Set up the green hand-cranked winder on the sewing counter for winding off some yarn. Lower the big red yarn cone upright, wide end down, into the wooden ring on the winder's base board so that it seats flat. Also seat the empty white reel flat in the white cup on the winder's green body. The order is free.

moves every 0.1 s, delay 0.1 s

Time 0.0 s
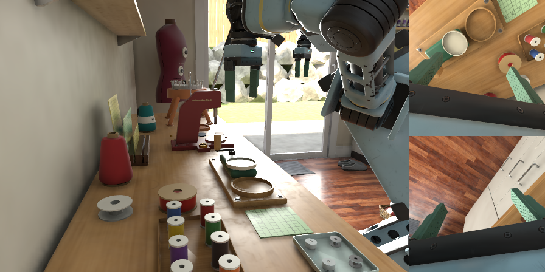C514 R615516611501600500441500419110e690476604 L525521442500600500441500419110e563482377

hold
L497502499500497500500
L491504497500494501500
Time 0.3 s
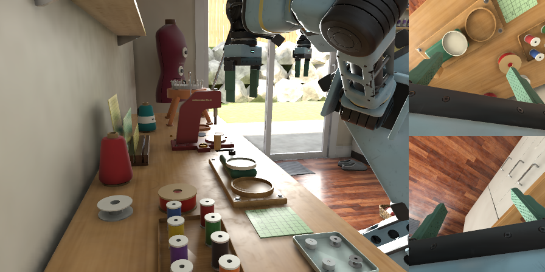C514 R615516611501600500441500419110e690476604 L525521442499600500442500419110e563482377

L483509493500491501500
L474514489500489501500
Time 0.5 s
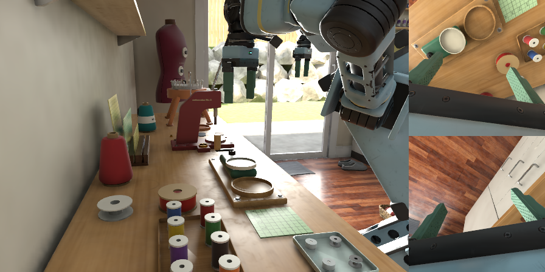C514 R615516611501600500441500419110e690476604 L523522441499600500446499416110e563482377

L466519486500488502500
L460521484500487502500
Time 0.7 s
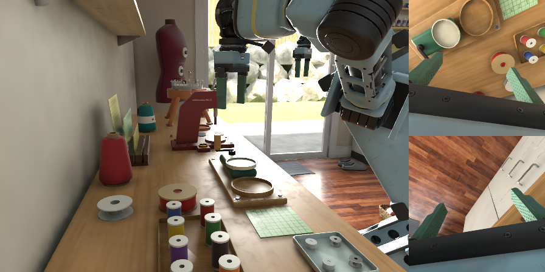C514 R615516611501600500441500419110e690476604 L516526438498600500454499411110e562483376

L457523483500486502500
L456523482500485503500
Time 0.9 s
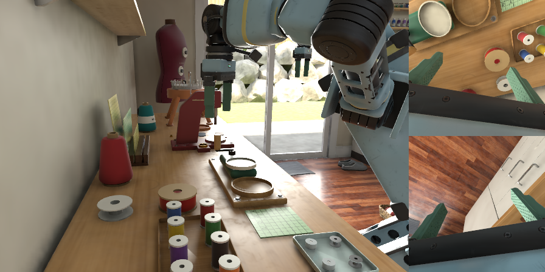C514 R615516611501600500441500419110e691476604 L505532434497600500466499406110e558486377

L457523482500485503500
L457523482500485503500
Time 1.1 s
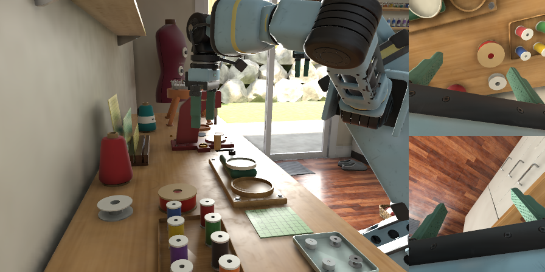C514 R615516611501600500441500419110e691476604 L495537430495600499477498403110e555488378

L456523482500485503500
L456522482500484503500
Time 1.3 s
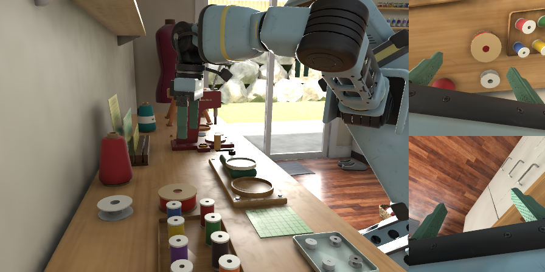C514 R615516611501600500441500419110e691476604 L488541427494600499485498401110e553489379

L457522482500484503500
L456522482500485503500
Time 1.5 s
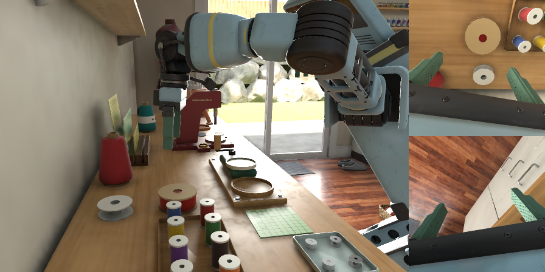C514 R615516611501600500441500419110e691476604 L479546423492600498498498400110e549490382

L456523482500485503500
L457523482500485503500
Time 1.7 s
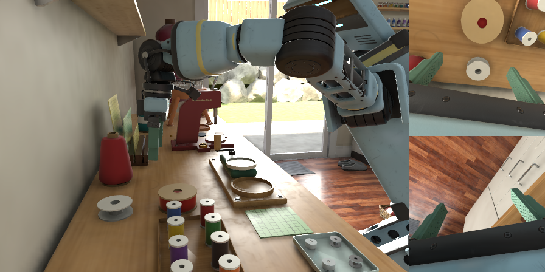C514 R615516611501600500441500419110e691476604 L467552418491600497512498401110e542492388

L459525484500486503500
L463527485500487503500
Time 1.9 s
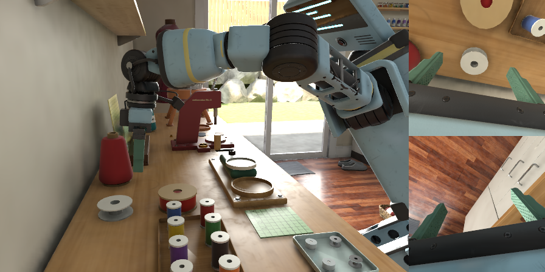C514 R615516611501600500441500419110e691476604 L458557414490599496523499403110e537494394

L471528488500488503500
L480527492500489502500
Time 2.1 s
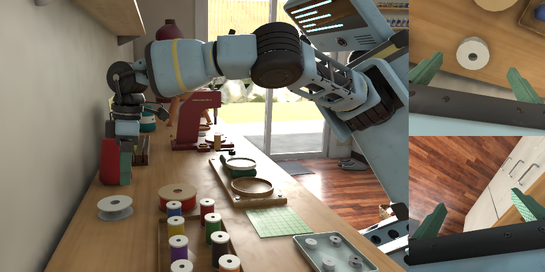C514 R615516611501600500441500419110e691476604 L451564411489599495532499405110e532498398

L487521496500492502500
L493514499500494502500
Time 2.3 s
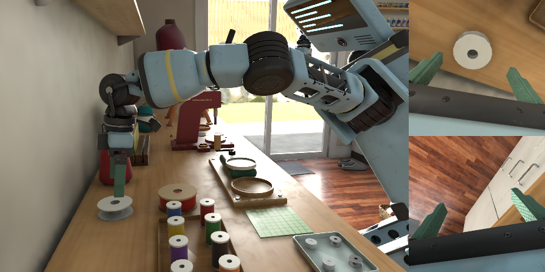C514 R615516610501600500441500419110e691476604 L449568411489599495537499407110e531500400

L498508500
hold
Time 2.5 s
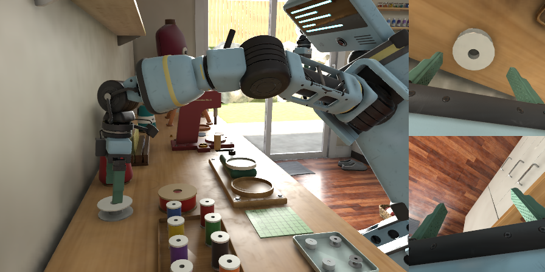C514 R615516611501600500441500419110e690476604 L448571410488599494540500409110e529502401

L500501500
hold
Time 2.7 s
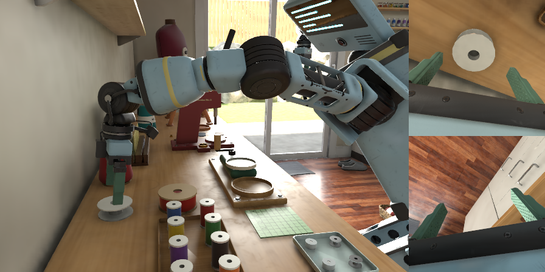C514 R615516611501600500441500419110e690476604 L448571410487599494540500409110e529502401

L500500500500500500481
L499503501
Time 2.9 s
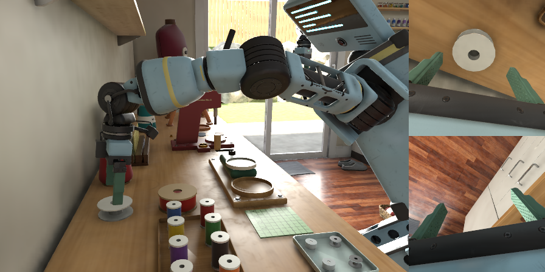C514 R615516611501600500441500419110e690476604 L448571410487599494540500409102e529502401

L499509502
L498514503
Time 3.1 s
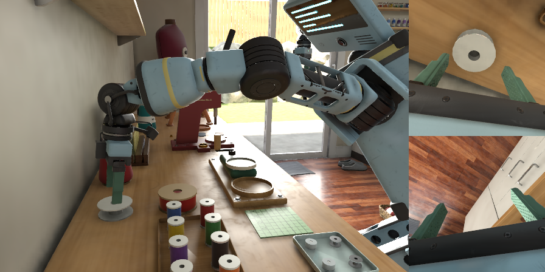C514 R615516611501600500441500419110e690476604 L447573411487599494540500409091e529503402

L498518503
L498517501501499500500
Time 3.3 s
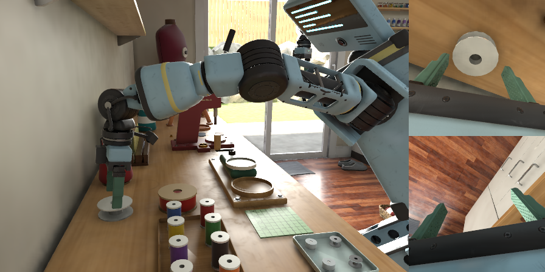C514 R615516611501600500441500419110e690476604 L447577411488599494540500409091e528504403

L499512500
L499506500
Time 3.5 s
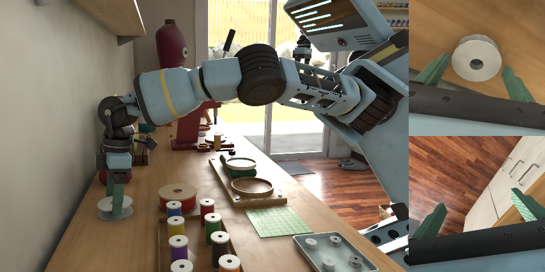C514 R615516611501600500441500419110e690476604 L447580411488599495541500409091e527506403

hold
hold
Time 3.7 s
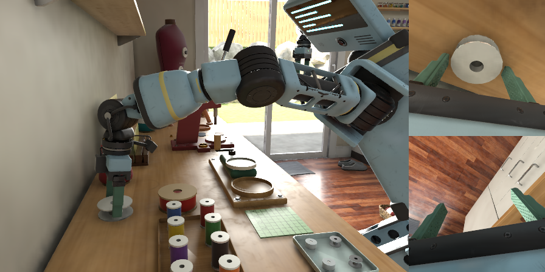C514 R615516611501600500441500419110e690476604 L447580412488599495541500409091e527506403

L500500500500500500497
hold
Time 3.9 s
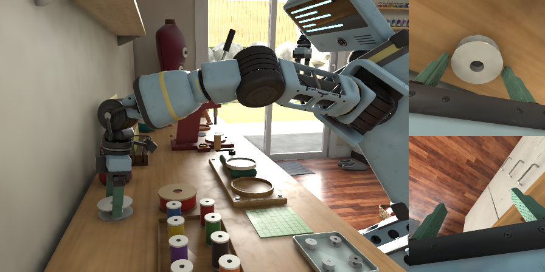C514 R615516611501600500441500419110e690476604 L446580412488599495541500409088e527506403

L500500500500500500497
hold
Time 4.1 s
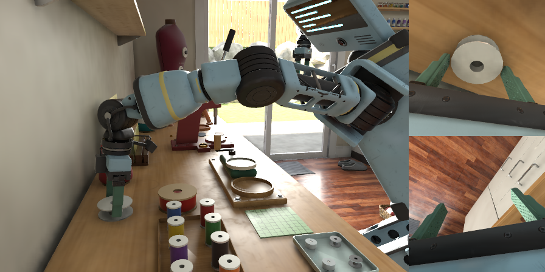C514 R615516611501600500441500419110e690476604 L446580412488599495541500409085e527506403

L500500500500500500497
hold
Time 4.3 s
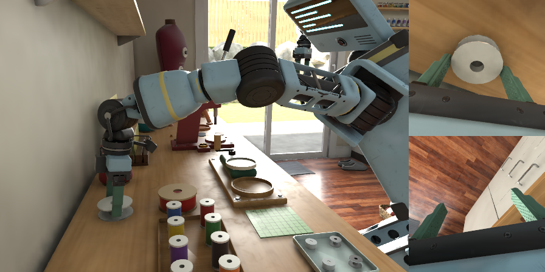C514 R615516611501600500441500419110e690476604 L446580412488599495541500409082e527506403

L500500500500500500497
hold
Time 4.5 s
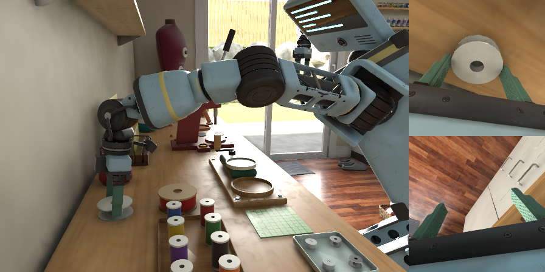C514 R615516611501600500441500419110e690476604 L446580412488599495541500409079e527506403

L500500500500500500497
hold
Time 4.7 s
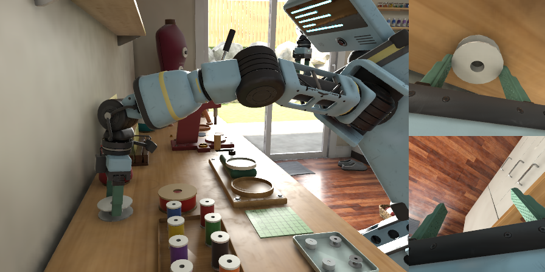C514 R615516611501600500441500419110e690476604 L446580412488599495541500409078e527506403

L500500500500500500497
hold
L500500500500500500497
L501496500500500500497
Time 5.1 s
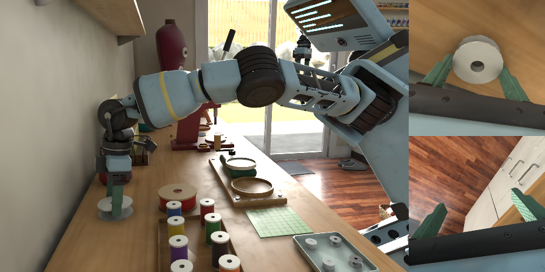C514 R615516611501600500441500419110e690476604 L446580412488599495541500409077e527506403

L501490501500500500497
L506481504500499500500e506485497
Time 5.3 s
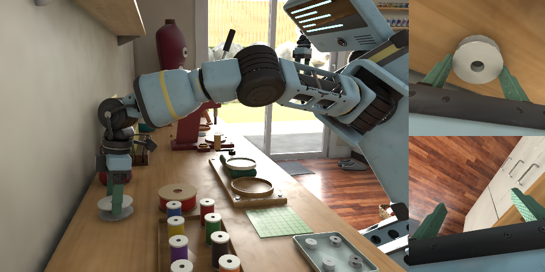C514 R615516611501600500441500419110e690476604 L447578412488599495541501409077e528505403

L514473509500498500497
L525472517500498500500
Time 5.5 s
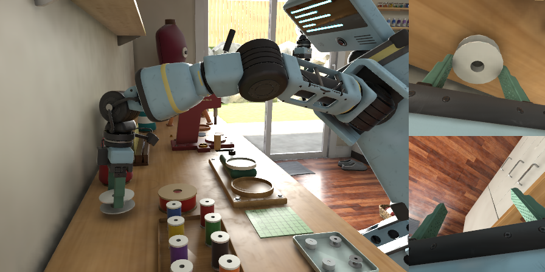C514 R614516611501600500441500419110e690476604 L448574413488599495542501409077e528503402

L536479523499497500500
L542486527500496500500
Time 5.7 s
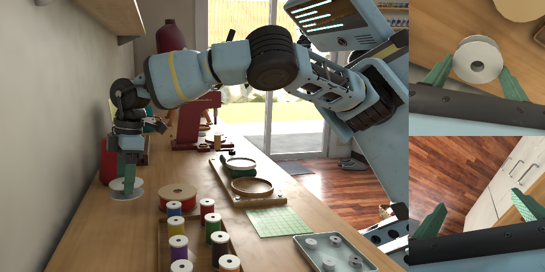C514 R615516611501600500441500419110e690476604 L455568417487599494544501410077e532497399

L544492529500496499500
L545495530500496499500e517480492
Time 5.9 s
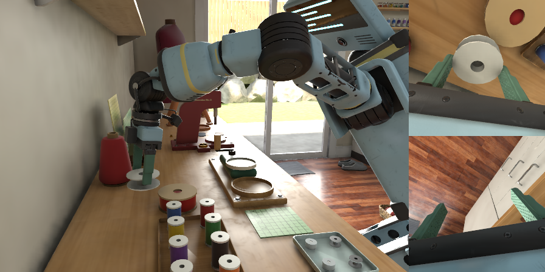C514 R615516611501600500441500419110e690476604 L467565425487599494547500412077e539491393

L545495530500496499500e516479496
L545494530500496499500e515481498
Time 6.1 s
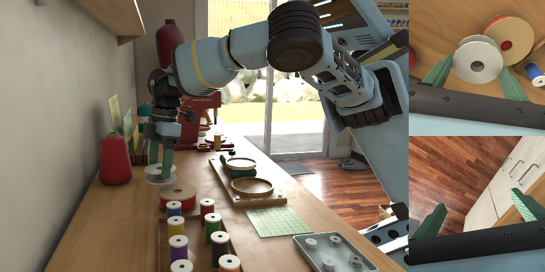C514 R615516611501600500441500419110e690476604 L474565429487599493549500413077e541488392

L545494529500496500500e514481501
L546495529500495499500e513480504
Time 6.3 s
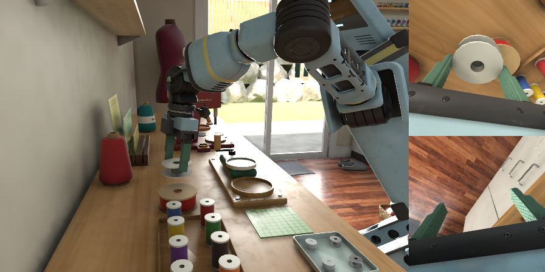C514 R615516611501600500441500419110e690476604 L484563436488599493552500414077e544484392

L545495530500495499500
L545495530500496499500
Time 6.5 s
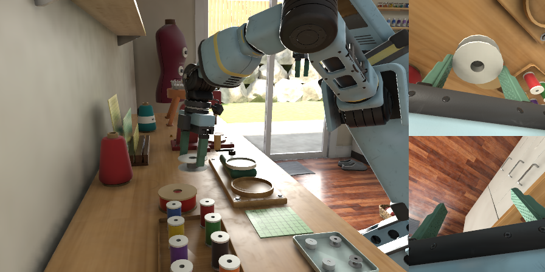C514 R615516611501600500441500419110e690476604 L496562444488599492556500417077e548477394

L545494530500496499500
L544495529501496499500e505489508
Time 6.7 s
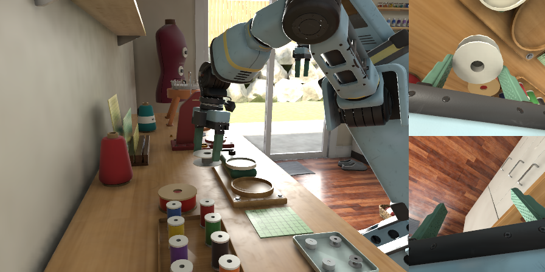C514 R615516611501600500441500419110e690476604 L506561450488599491558500419077e550473396

L543496528501497500500e502493507
L538499525500497500500e497498507
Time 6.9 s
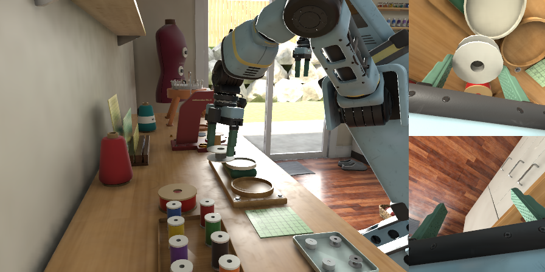C514 R615516611501600500441500419110e690476604 L516560456488599492560500420077e551472398

L531501521500497499500e493501507
L522505515e493501507
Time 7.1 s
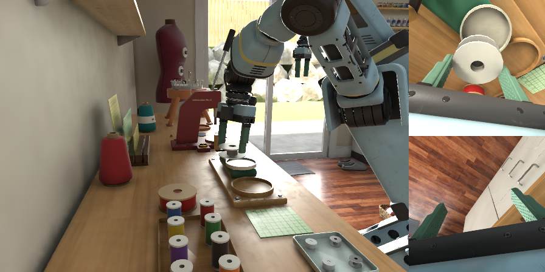C514 R615516611501600500441500419110e690476604 L523560460489599491562500422077e550472399

L513507509501499499500
L506506504
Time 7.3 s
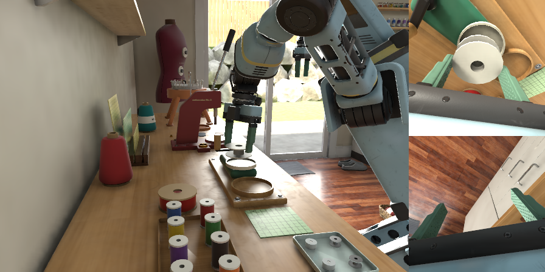C514 R615516611501600500441500419110e690476604 L526561463489599491563500422077e549471401

hold
hold
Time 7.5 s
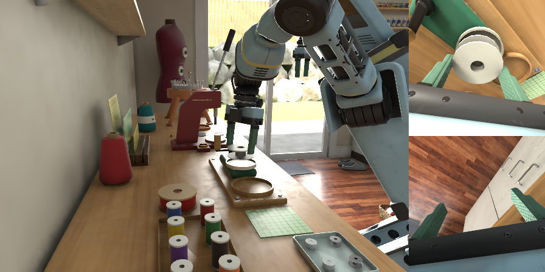C514 R615516611501600500441500419110e690476604 L526562463489599491563500422077e549471401

hold
L500501499
L501503498
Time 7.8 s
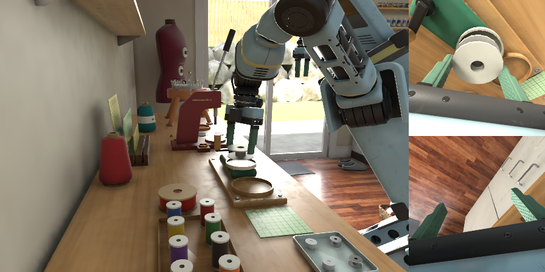C514 R615516611501600500441500419110e690476604 L526562463489599491563500422077e548472401

L502505498
L501506499
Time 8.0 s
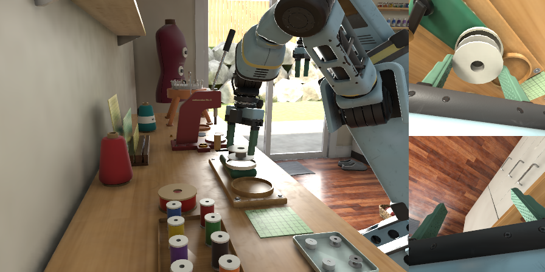C514 R615516611501600500441500419110e691476604 L527563462489599492563500422077e548472401

L500506499
L500506500
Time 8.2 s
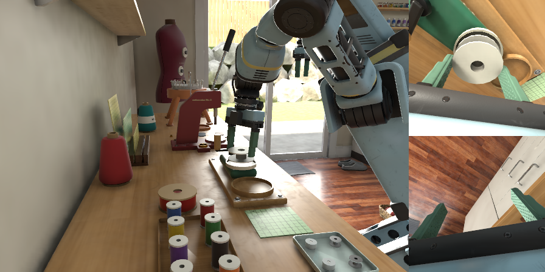C514 R615516611501600500441500419110e690476604 L527565462489599492563500422077e548472401

L500505500
L500505500
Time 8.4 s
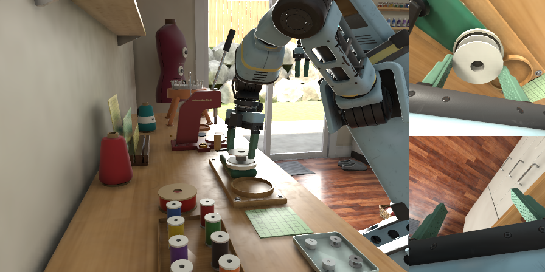C514 R615516611501600500441500419110e690476604 L527566462489599492563500422077e547472402

L500505500
L500505500
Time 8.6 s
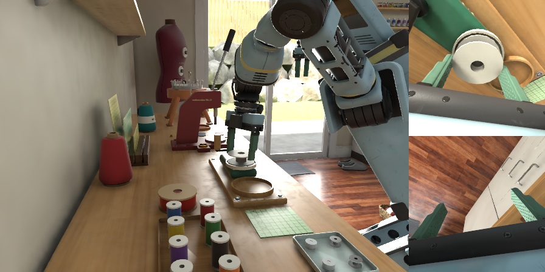C514 R615516611501600500441500419110e690476604 L527567462490599492563500422077e547473402

L500505500
L500505500
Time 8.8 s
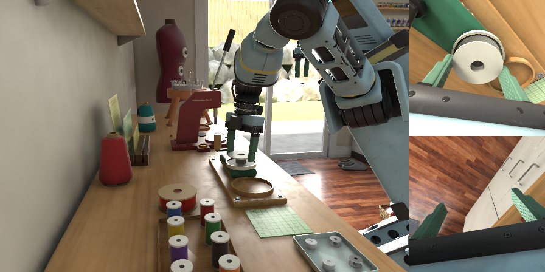C514 R615516611501600500441500419110e690476604 L527568462489599492563500422077e546473402

L500500500
hold
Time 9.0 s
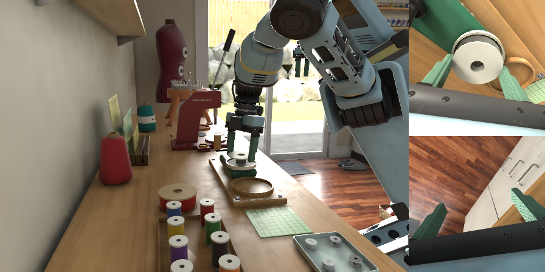C514 R615516611501600500441500419110e690476604 L527568462489599491563500422077e546473403

hold
hold
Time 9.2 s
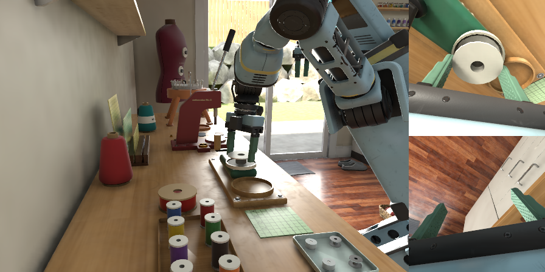C514 R615516611501600500441500419110e690476604 L527568462489599492563500422077e546473403

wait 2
L500500500500500500517
hold
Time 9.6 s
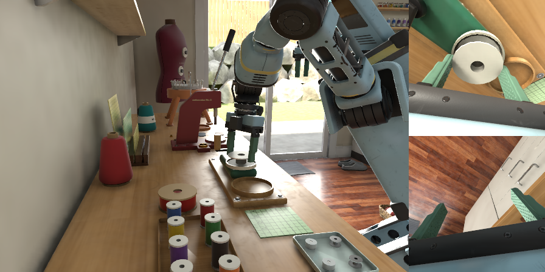C514 R615516611501600500441500419110e690476604 L527568462490599492563500422077e546473403

hold
hold
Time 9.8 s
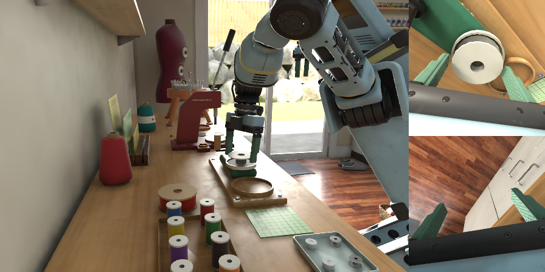C514 R615516611501600500441500419110e690476604 L527568462489599492563500422094e546473403

L500497500
L500491500
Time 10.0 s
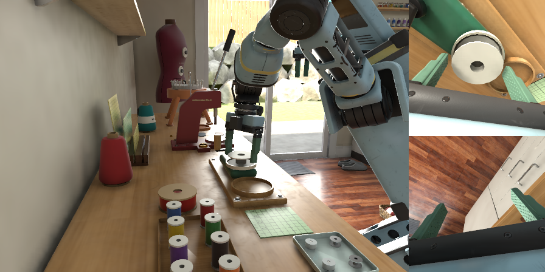C514 R615516611501600500441500419110e690476604 L527568462490599492563500422094e546473403

L499482500
L497471500499502501500
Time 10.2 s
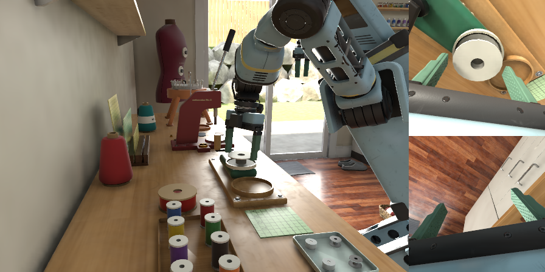C514 R615516611501600500441500419110e690476604 L527564462489599492563500422094e548472401

L490464500499504502516
L477462500499505503500
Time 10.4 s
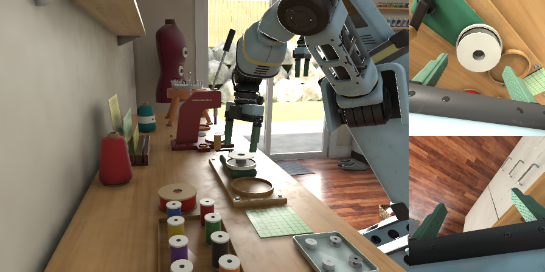C514 R615516611501600500441500419110e690476604 L525556462488599491560501420099e551470399

L464468499498506503500
L453481499498507503500
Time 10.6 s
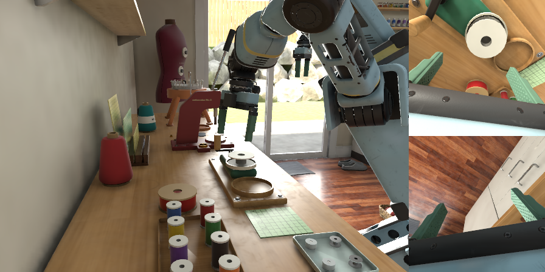C514 R615516610501600500441500419110e691476604 L517548462485598491557501418110e552470399

L448492499498508504500
L446498499498508505500
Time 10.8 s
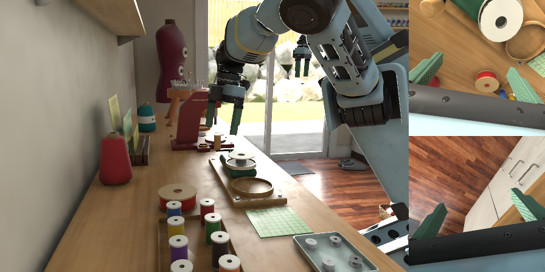C514 R615516611501600500441500419110e691476604 L506546462482598491552501414110e549471400

L446500499498508505500
L445500499498509505500
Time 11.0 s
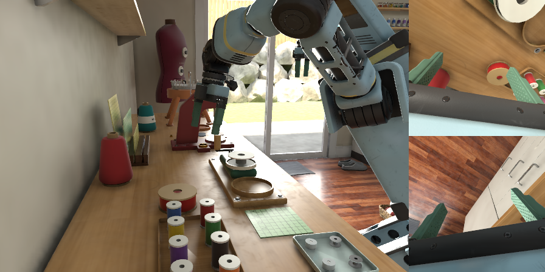C514 R615516611501600500441500419110e691476604 L494546462478597490546501411110e546473403

L444500499498509505500
L445500499498509505500
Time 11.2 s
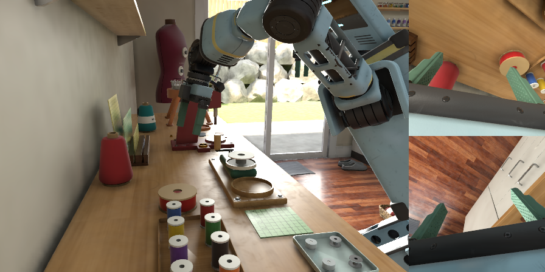C514 R615516611501600500441500419110e691476604 L482545462475596490540501408110e542475407

L446500500498509506500
L445500500498508506500
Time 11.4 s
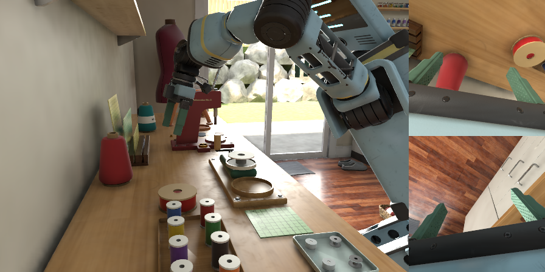C514 R615516611501600500441500419110e691476604 L470545461471595491534501406110e538478411

L445500500498508505500
L447501500498508505500
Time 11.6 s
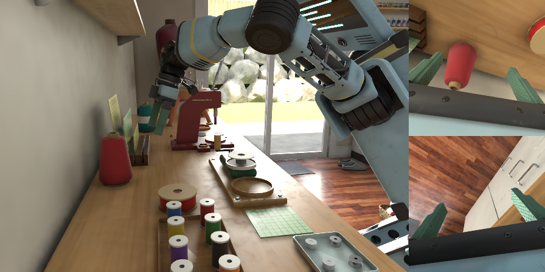C514 R615516611501600500441500419110e691476604 L459545462467594491528501404110e534481416

L452501500498508505500
L460500500498507504500
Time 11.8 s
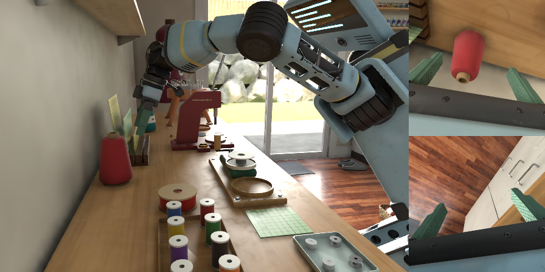C514 R615516611501600500441500419110e691476604 L450545461465593492524500403110e532483419

L469500500499506504500e488518513
L478500500e491515508
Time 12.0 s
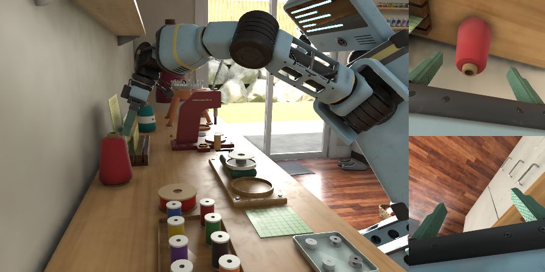C514 R615516611501600500441500419110e690476604 L441545461462592493518500402110e527489424

L487500500500502502500
hold
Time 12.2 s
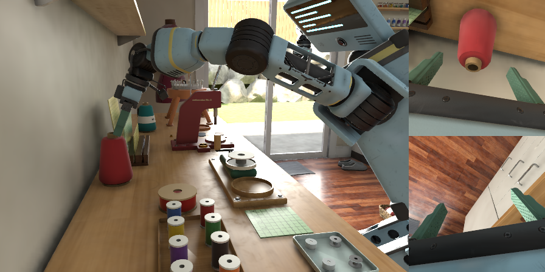C514 R615515610501600500441500419110e691476604 L438545461461592493517500401110e526491425

L499500501
hold
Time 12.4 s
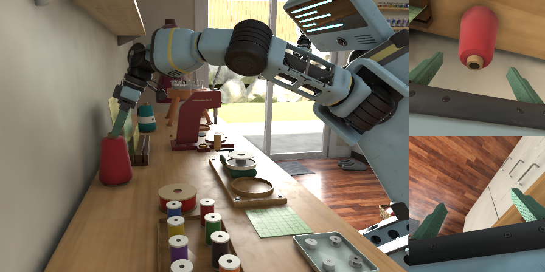C514 R615516611501600500441500419110e691476604 L438545462460591494516500401110e526491426

hold
L498506500500500500481
L496514500
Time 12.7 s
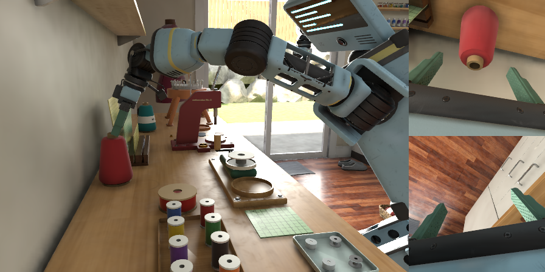C514 R615516611501600500441500419110e691476604 L437545462460591494516500401110e526491426

L493524500
L491531499
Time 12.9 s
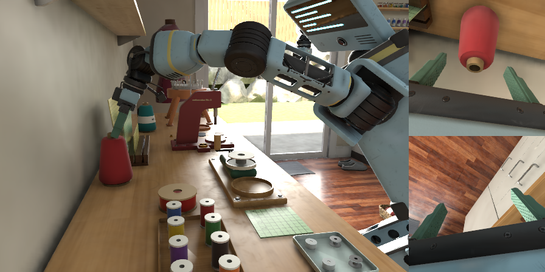C514 R615516611501600500441500419110e691476604 L437548462460591494516500401092e525493426

L492530499
L494525499500500501500
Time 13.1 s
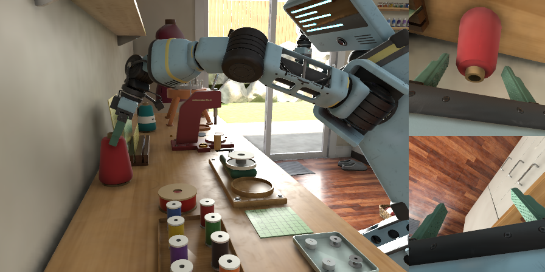C514 R615516611501600500441500419110e691476604 L434556461460592493516500401091e523498428

L496517499
L498511500
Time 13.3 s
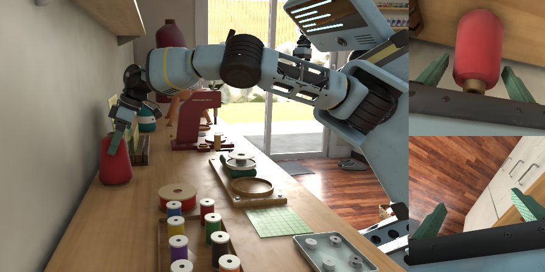C514 R615516611501600500441500419110e691476604 L433561461459591494516500401091e522500428

L499505500
L500501500
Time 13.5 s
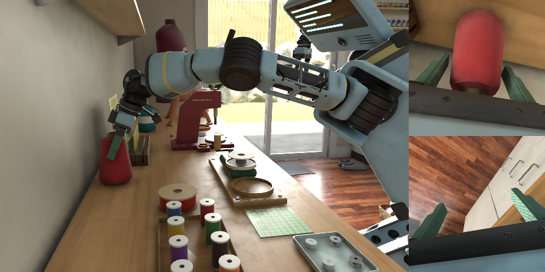C514 R615516611501600500441500419110e691476604 L433563461459591493516500401091e522500429

hold
hold
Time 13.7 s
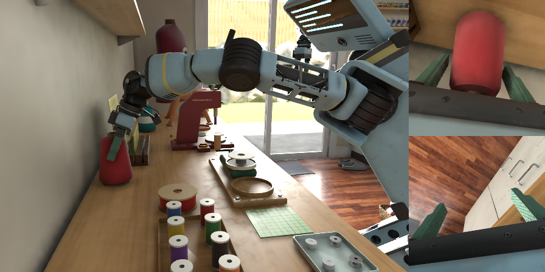C514 R615516611501600500441500419110e691476604 L433563461459591494516500401091e522500429

L500500500500500500460
L500500500500500500460
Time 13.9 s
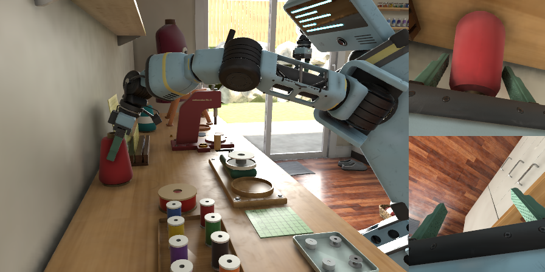C514 R615516611501600500441500419110e691476604 L433563461459591494516500401090e522500429

L500500500500500500460
L500500500500500500460
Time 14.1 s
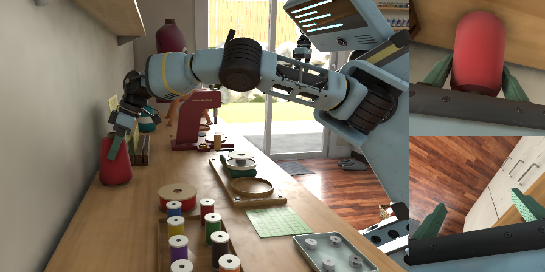C514 R615516611501600500441500419110e691476604 L433563461459591494516500401077e522500429

L500500500500500500490
L500500500500500500490
L500499500500500500490
L500494500
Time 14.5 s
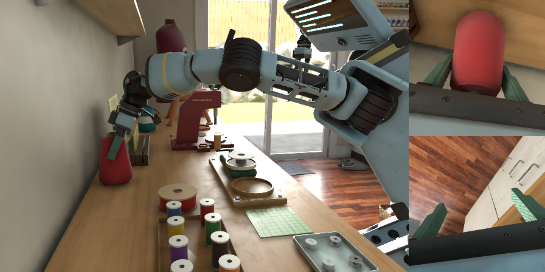C514 R615516611501600500441500419110e691476604 L433563461459591493516500401077e522500429

L501486499500499500500
L504474498500495500500
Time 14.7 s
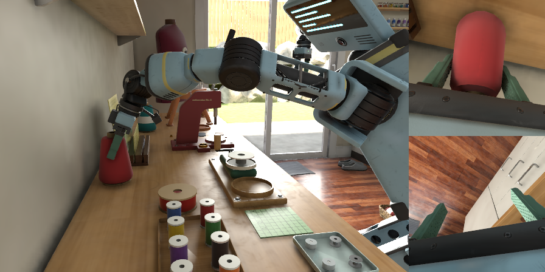C514 R614516611501600500441500419110e691476604 L433562461460591493516500401077e522500429

L510466496500491500500
L521465491501489500500
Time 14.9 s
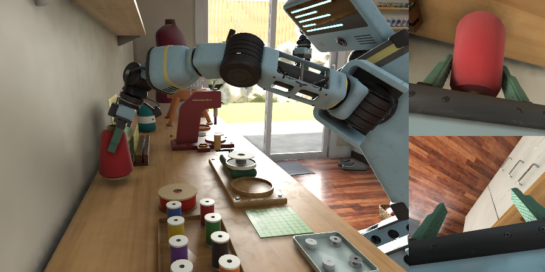C514 R615516611501600500441500419110e691476604 L435554460460591491523500403077e524495428

L533470485501487499500
L541481480501485499500
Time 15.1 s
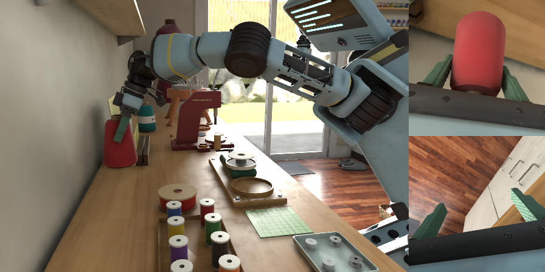C514 R615516611501600500441500419110e691476604 L442547457461591488532501405077e528489422

L546492479501484499500
L548498479501484498500
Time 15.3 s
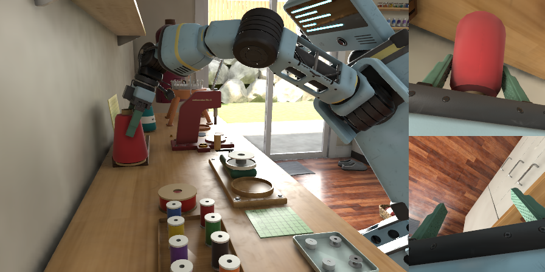C514 R615516611501600500441500419110e691476604 L451545452463591484543501410077e532484414

L549500479501483498500e521485471
L549500478500482499500
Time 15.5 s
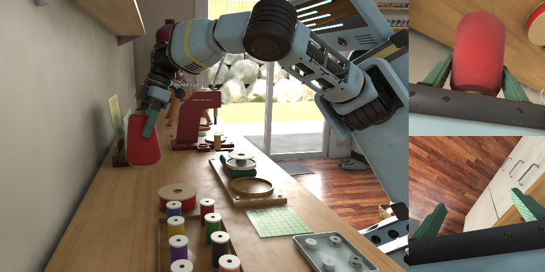C514 R615516611501600500441500419110e691476604 L459545449466592481551502414077e534483410

L549500478500481499500
L549500479501481498500
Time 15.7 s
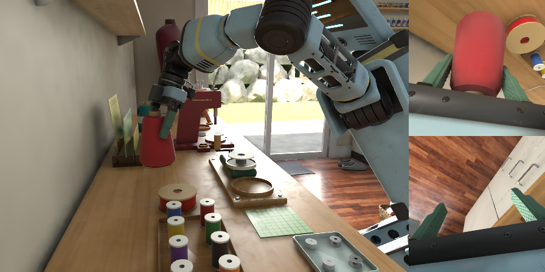C514 R615516611501600500441500419110e690476604 L470545444468592477563502422077e539480404

L549500479501481498500
L549500480501481498500
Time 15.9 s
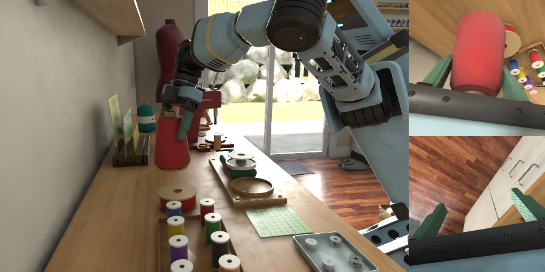C514 R615516611501600500441500419110e690476604 L480545439473593473573502432077e544479398

L550500481500481499500
L550500482500482499500
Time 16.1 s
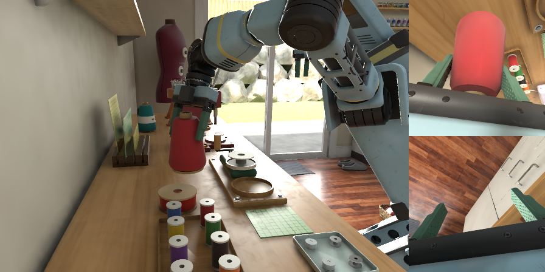C514 R615516611501600500441500419110e690476604 L494545434479593470584502446077e551479390

L551500484501482498500
L552500488501483498500
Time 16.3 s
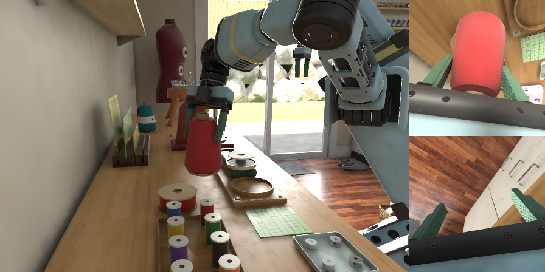C514 R615516611501600500441500419110e690476604 L505545430483593468591502458077e556479384

L552500493500484499500
L549502502500485499500
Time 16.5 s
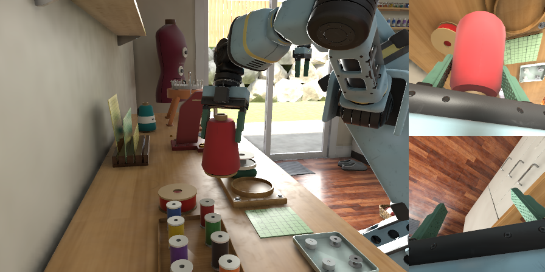C514 R615516610501600500441500419110e690476604 L516545428488593467595502469077e561478381

L544505510500486498500
L533512511500487498500
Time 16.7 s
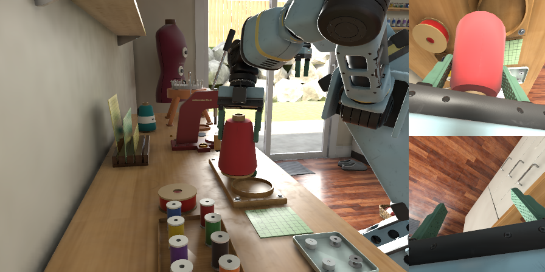C514 R615516610501600500441500419110e690476604 L526546430492594466598501479077e563476382

L521518509501489499500
L511517505501494499500
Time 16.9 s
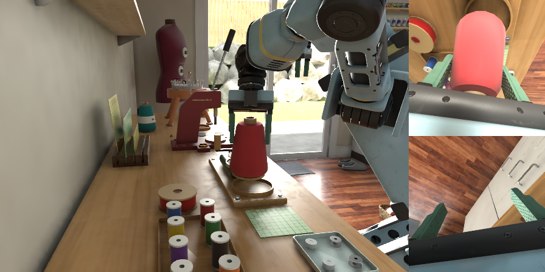C514 R615516611501600500441500419110e690476604 L530550432495594466599501488077e562475383

L505512502
L502506501500499500500
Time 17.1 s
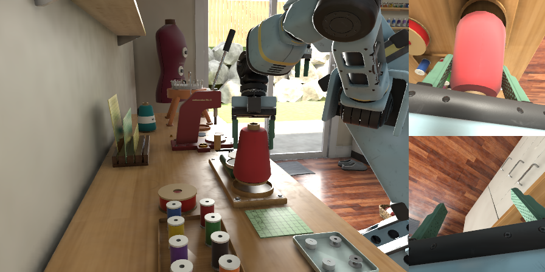C514 R615516611501600500441500419110e690476604 L531552432496594466599500489077e561475384

L500502500
hold
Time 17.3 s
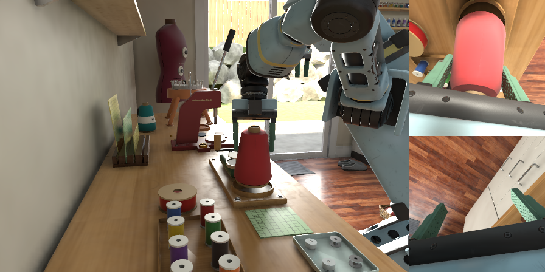C514 R615516611501600500441500419110e690476604 L532554432497594466600500490077e560475384

hold
hold
L500501501
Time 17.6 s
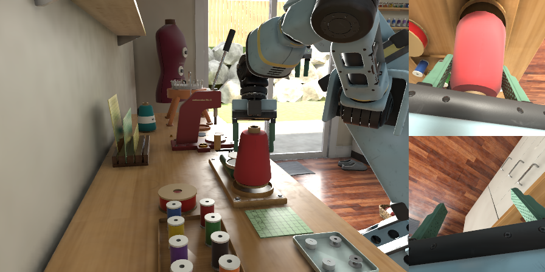C514 R615516611501600500441500419110e691476604 L532554432497594466600500490077e560476384

L501503502
L501504502
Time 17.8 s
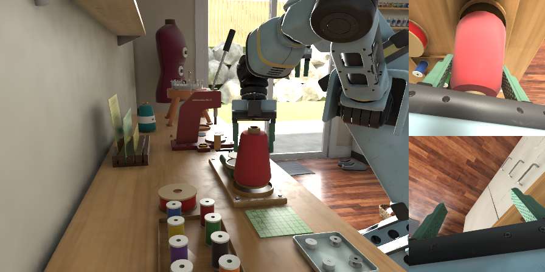C514 R615516611501600500441500419110e691476604 L532555433496594466600500490077e560476384

L500504501
L500503499
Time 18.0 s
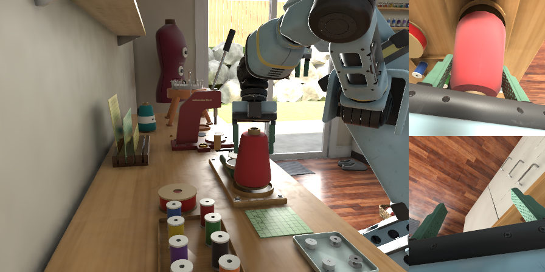C514 R615516611501600500441500419110e690476604 L532556433496594466600500490077e559476385

L500502498
L500501500498500500500
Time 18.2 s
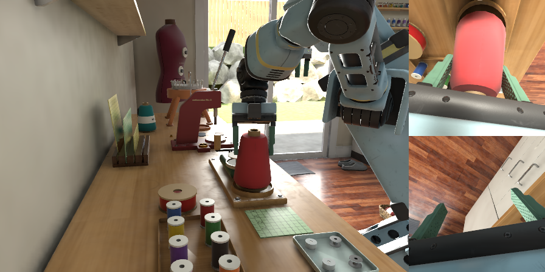C514 R615516611501600500441500419110e690476604 L532556433497594466600500490077e559476384

L500502502496500501500
L500503503496500501500
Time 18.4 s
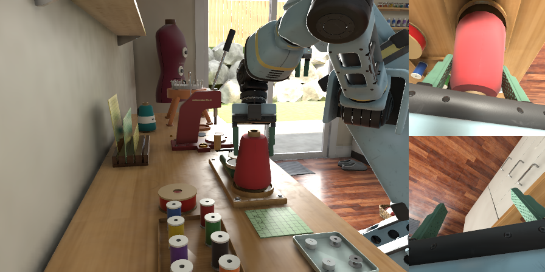C514 R615516610501600500441500419110e690476604 L532557433496593463600500490077e558475387

L501503503497501500500
L501503503497501500500
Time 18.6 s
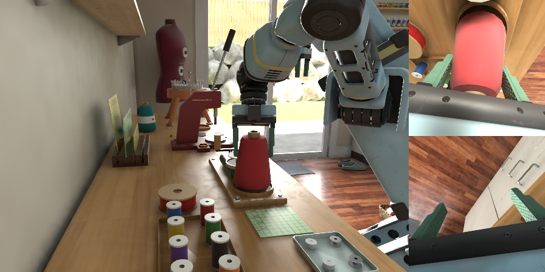C514 R615516611501600500441500419110e690476604 L532558434496592461599500490077e556474389

L500504502
L500503501
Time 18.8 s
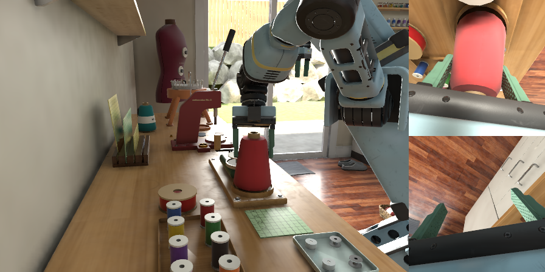C514 R615516611501600500441500419110e690476604 L532558434495591459599500489077e555473391

L500503500
L500505500
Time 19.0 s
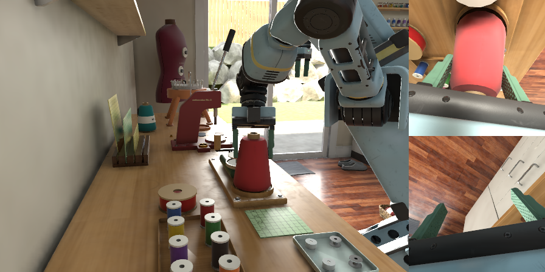C514 R615516611501600500441500419110e690476604 L532558434496591459599500489077e555473391

L500506500
L500500500
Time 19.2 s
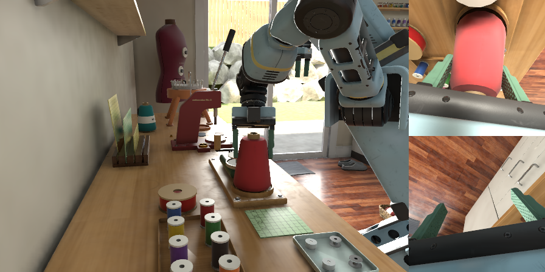C514 R615516611501600500441500419110e691476604 L532558434496591459599500489077e554473391

hold
hold
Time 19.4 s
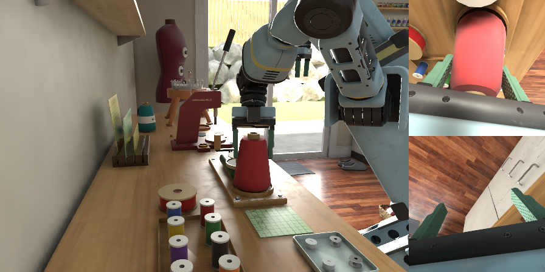C514 R615516611501600500441500419110e690476604 L532558434496591459599500489077e555473391

hold
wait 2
L500500500500499500517
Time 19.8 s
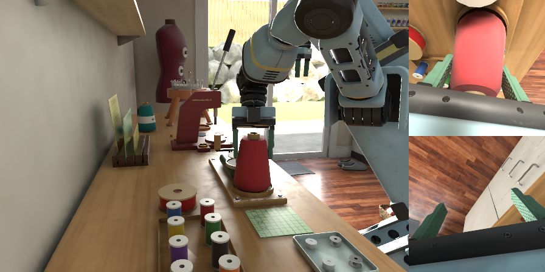C514 R615516611501600500441500419110e690476604 L532558434496591459599500489077e555473391

hold
hold
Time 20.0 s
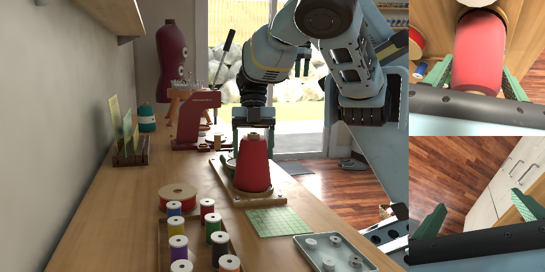C514 R615516611501600500441500419110e690476604 L532558434496591459600500490091e555473391

hold
L500498499
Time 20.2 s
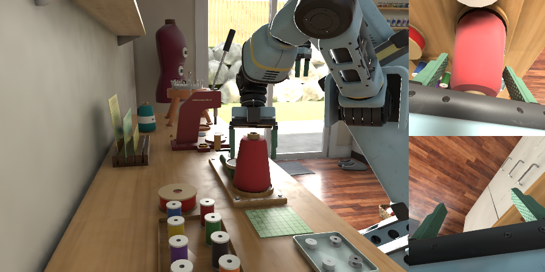C514 R615516611501600500441500419110e690476604 L532558434496591459600500490094e555473391

L501493500
L500484500
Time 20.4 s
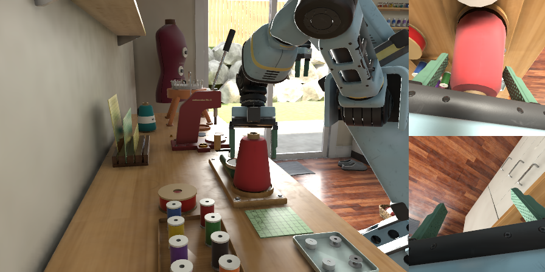C514 R615516611501600500441500419110e690476604 L532558434496591459600500490094e555473391

L499471500
L499461502500500500517
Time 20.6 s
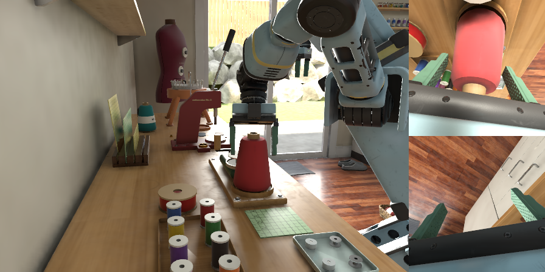C514 R615516611501600500441500419110e690476604 L532553434496591459600500490094e559471390

L496455506
L492456509
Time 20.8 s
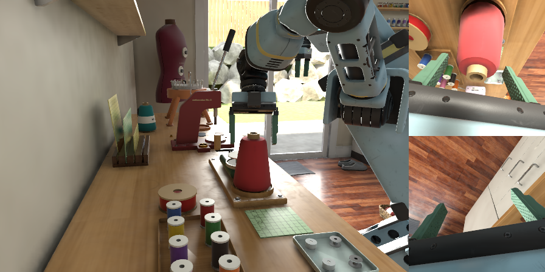C514 R615516610501600500441500419110e690476604 L532546434496591459599500490096e561470389

L488465513
L487478515
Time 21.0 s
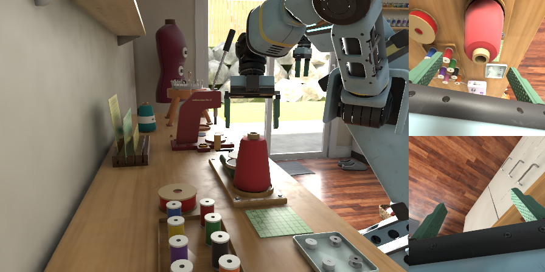C514 R615516611501600500441500419110e690476604 L530536436496591459599500490110e564467391

L489489513
L492495508
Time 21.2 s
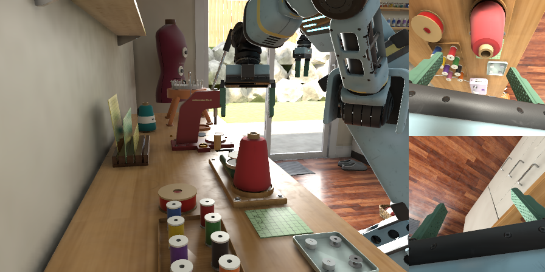C514 R615516611501600500441500419110e690476604 L527531440496591459599500490110e563464396

L496498504
hold
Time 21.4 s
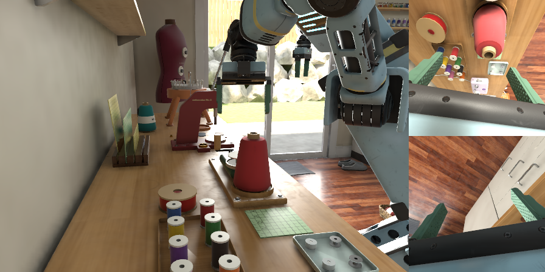C514 R615516611501600500441500419110e690476604 L525530442496591459600500490110e562463398

hold
hold
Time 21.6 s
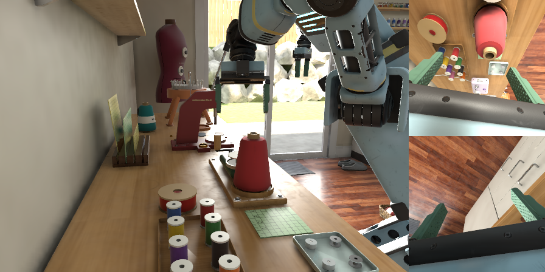C514 R615516611501600500441500419110e690476604 L525530442496591459599500490110e562463398

hold
hold
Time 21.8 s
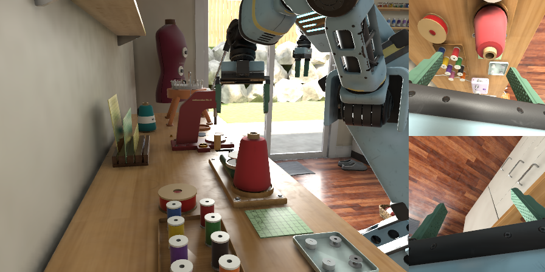C514 R615516611501600500441500419110e691476604 L525530442496591459599500490110e562463398

hold
hold
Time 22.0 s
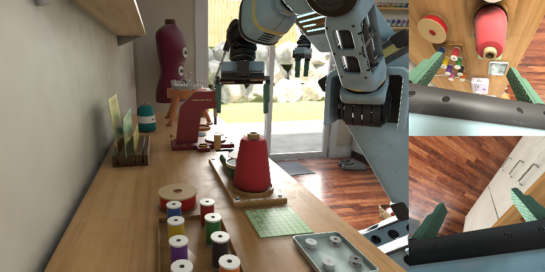C514 R615516611501600500441500419110e691476604 L525530442496591459599500490110e562463398

hold
hold
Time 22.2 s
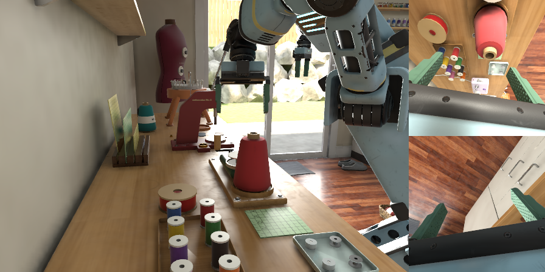C514 R615516611501600500441500419110e691476604 L525530442496591459599500490110e562463398

done
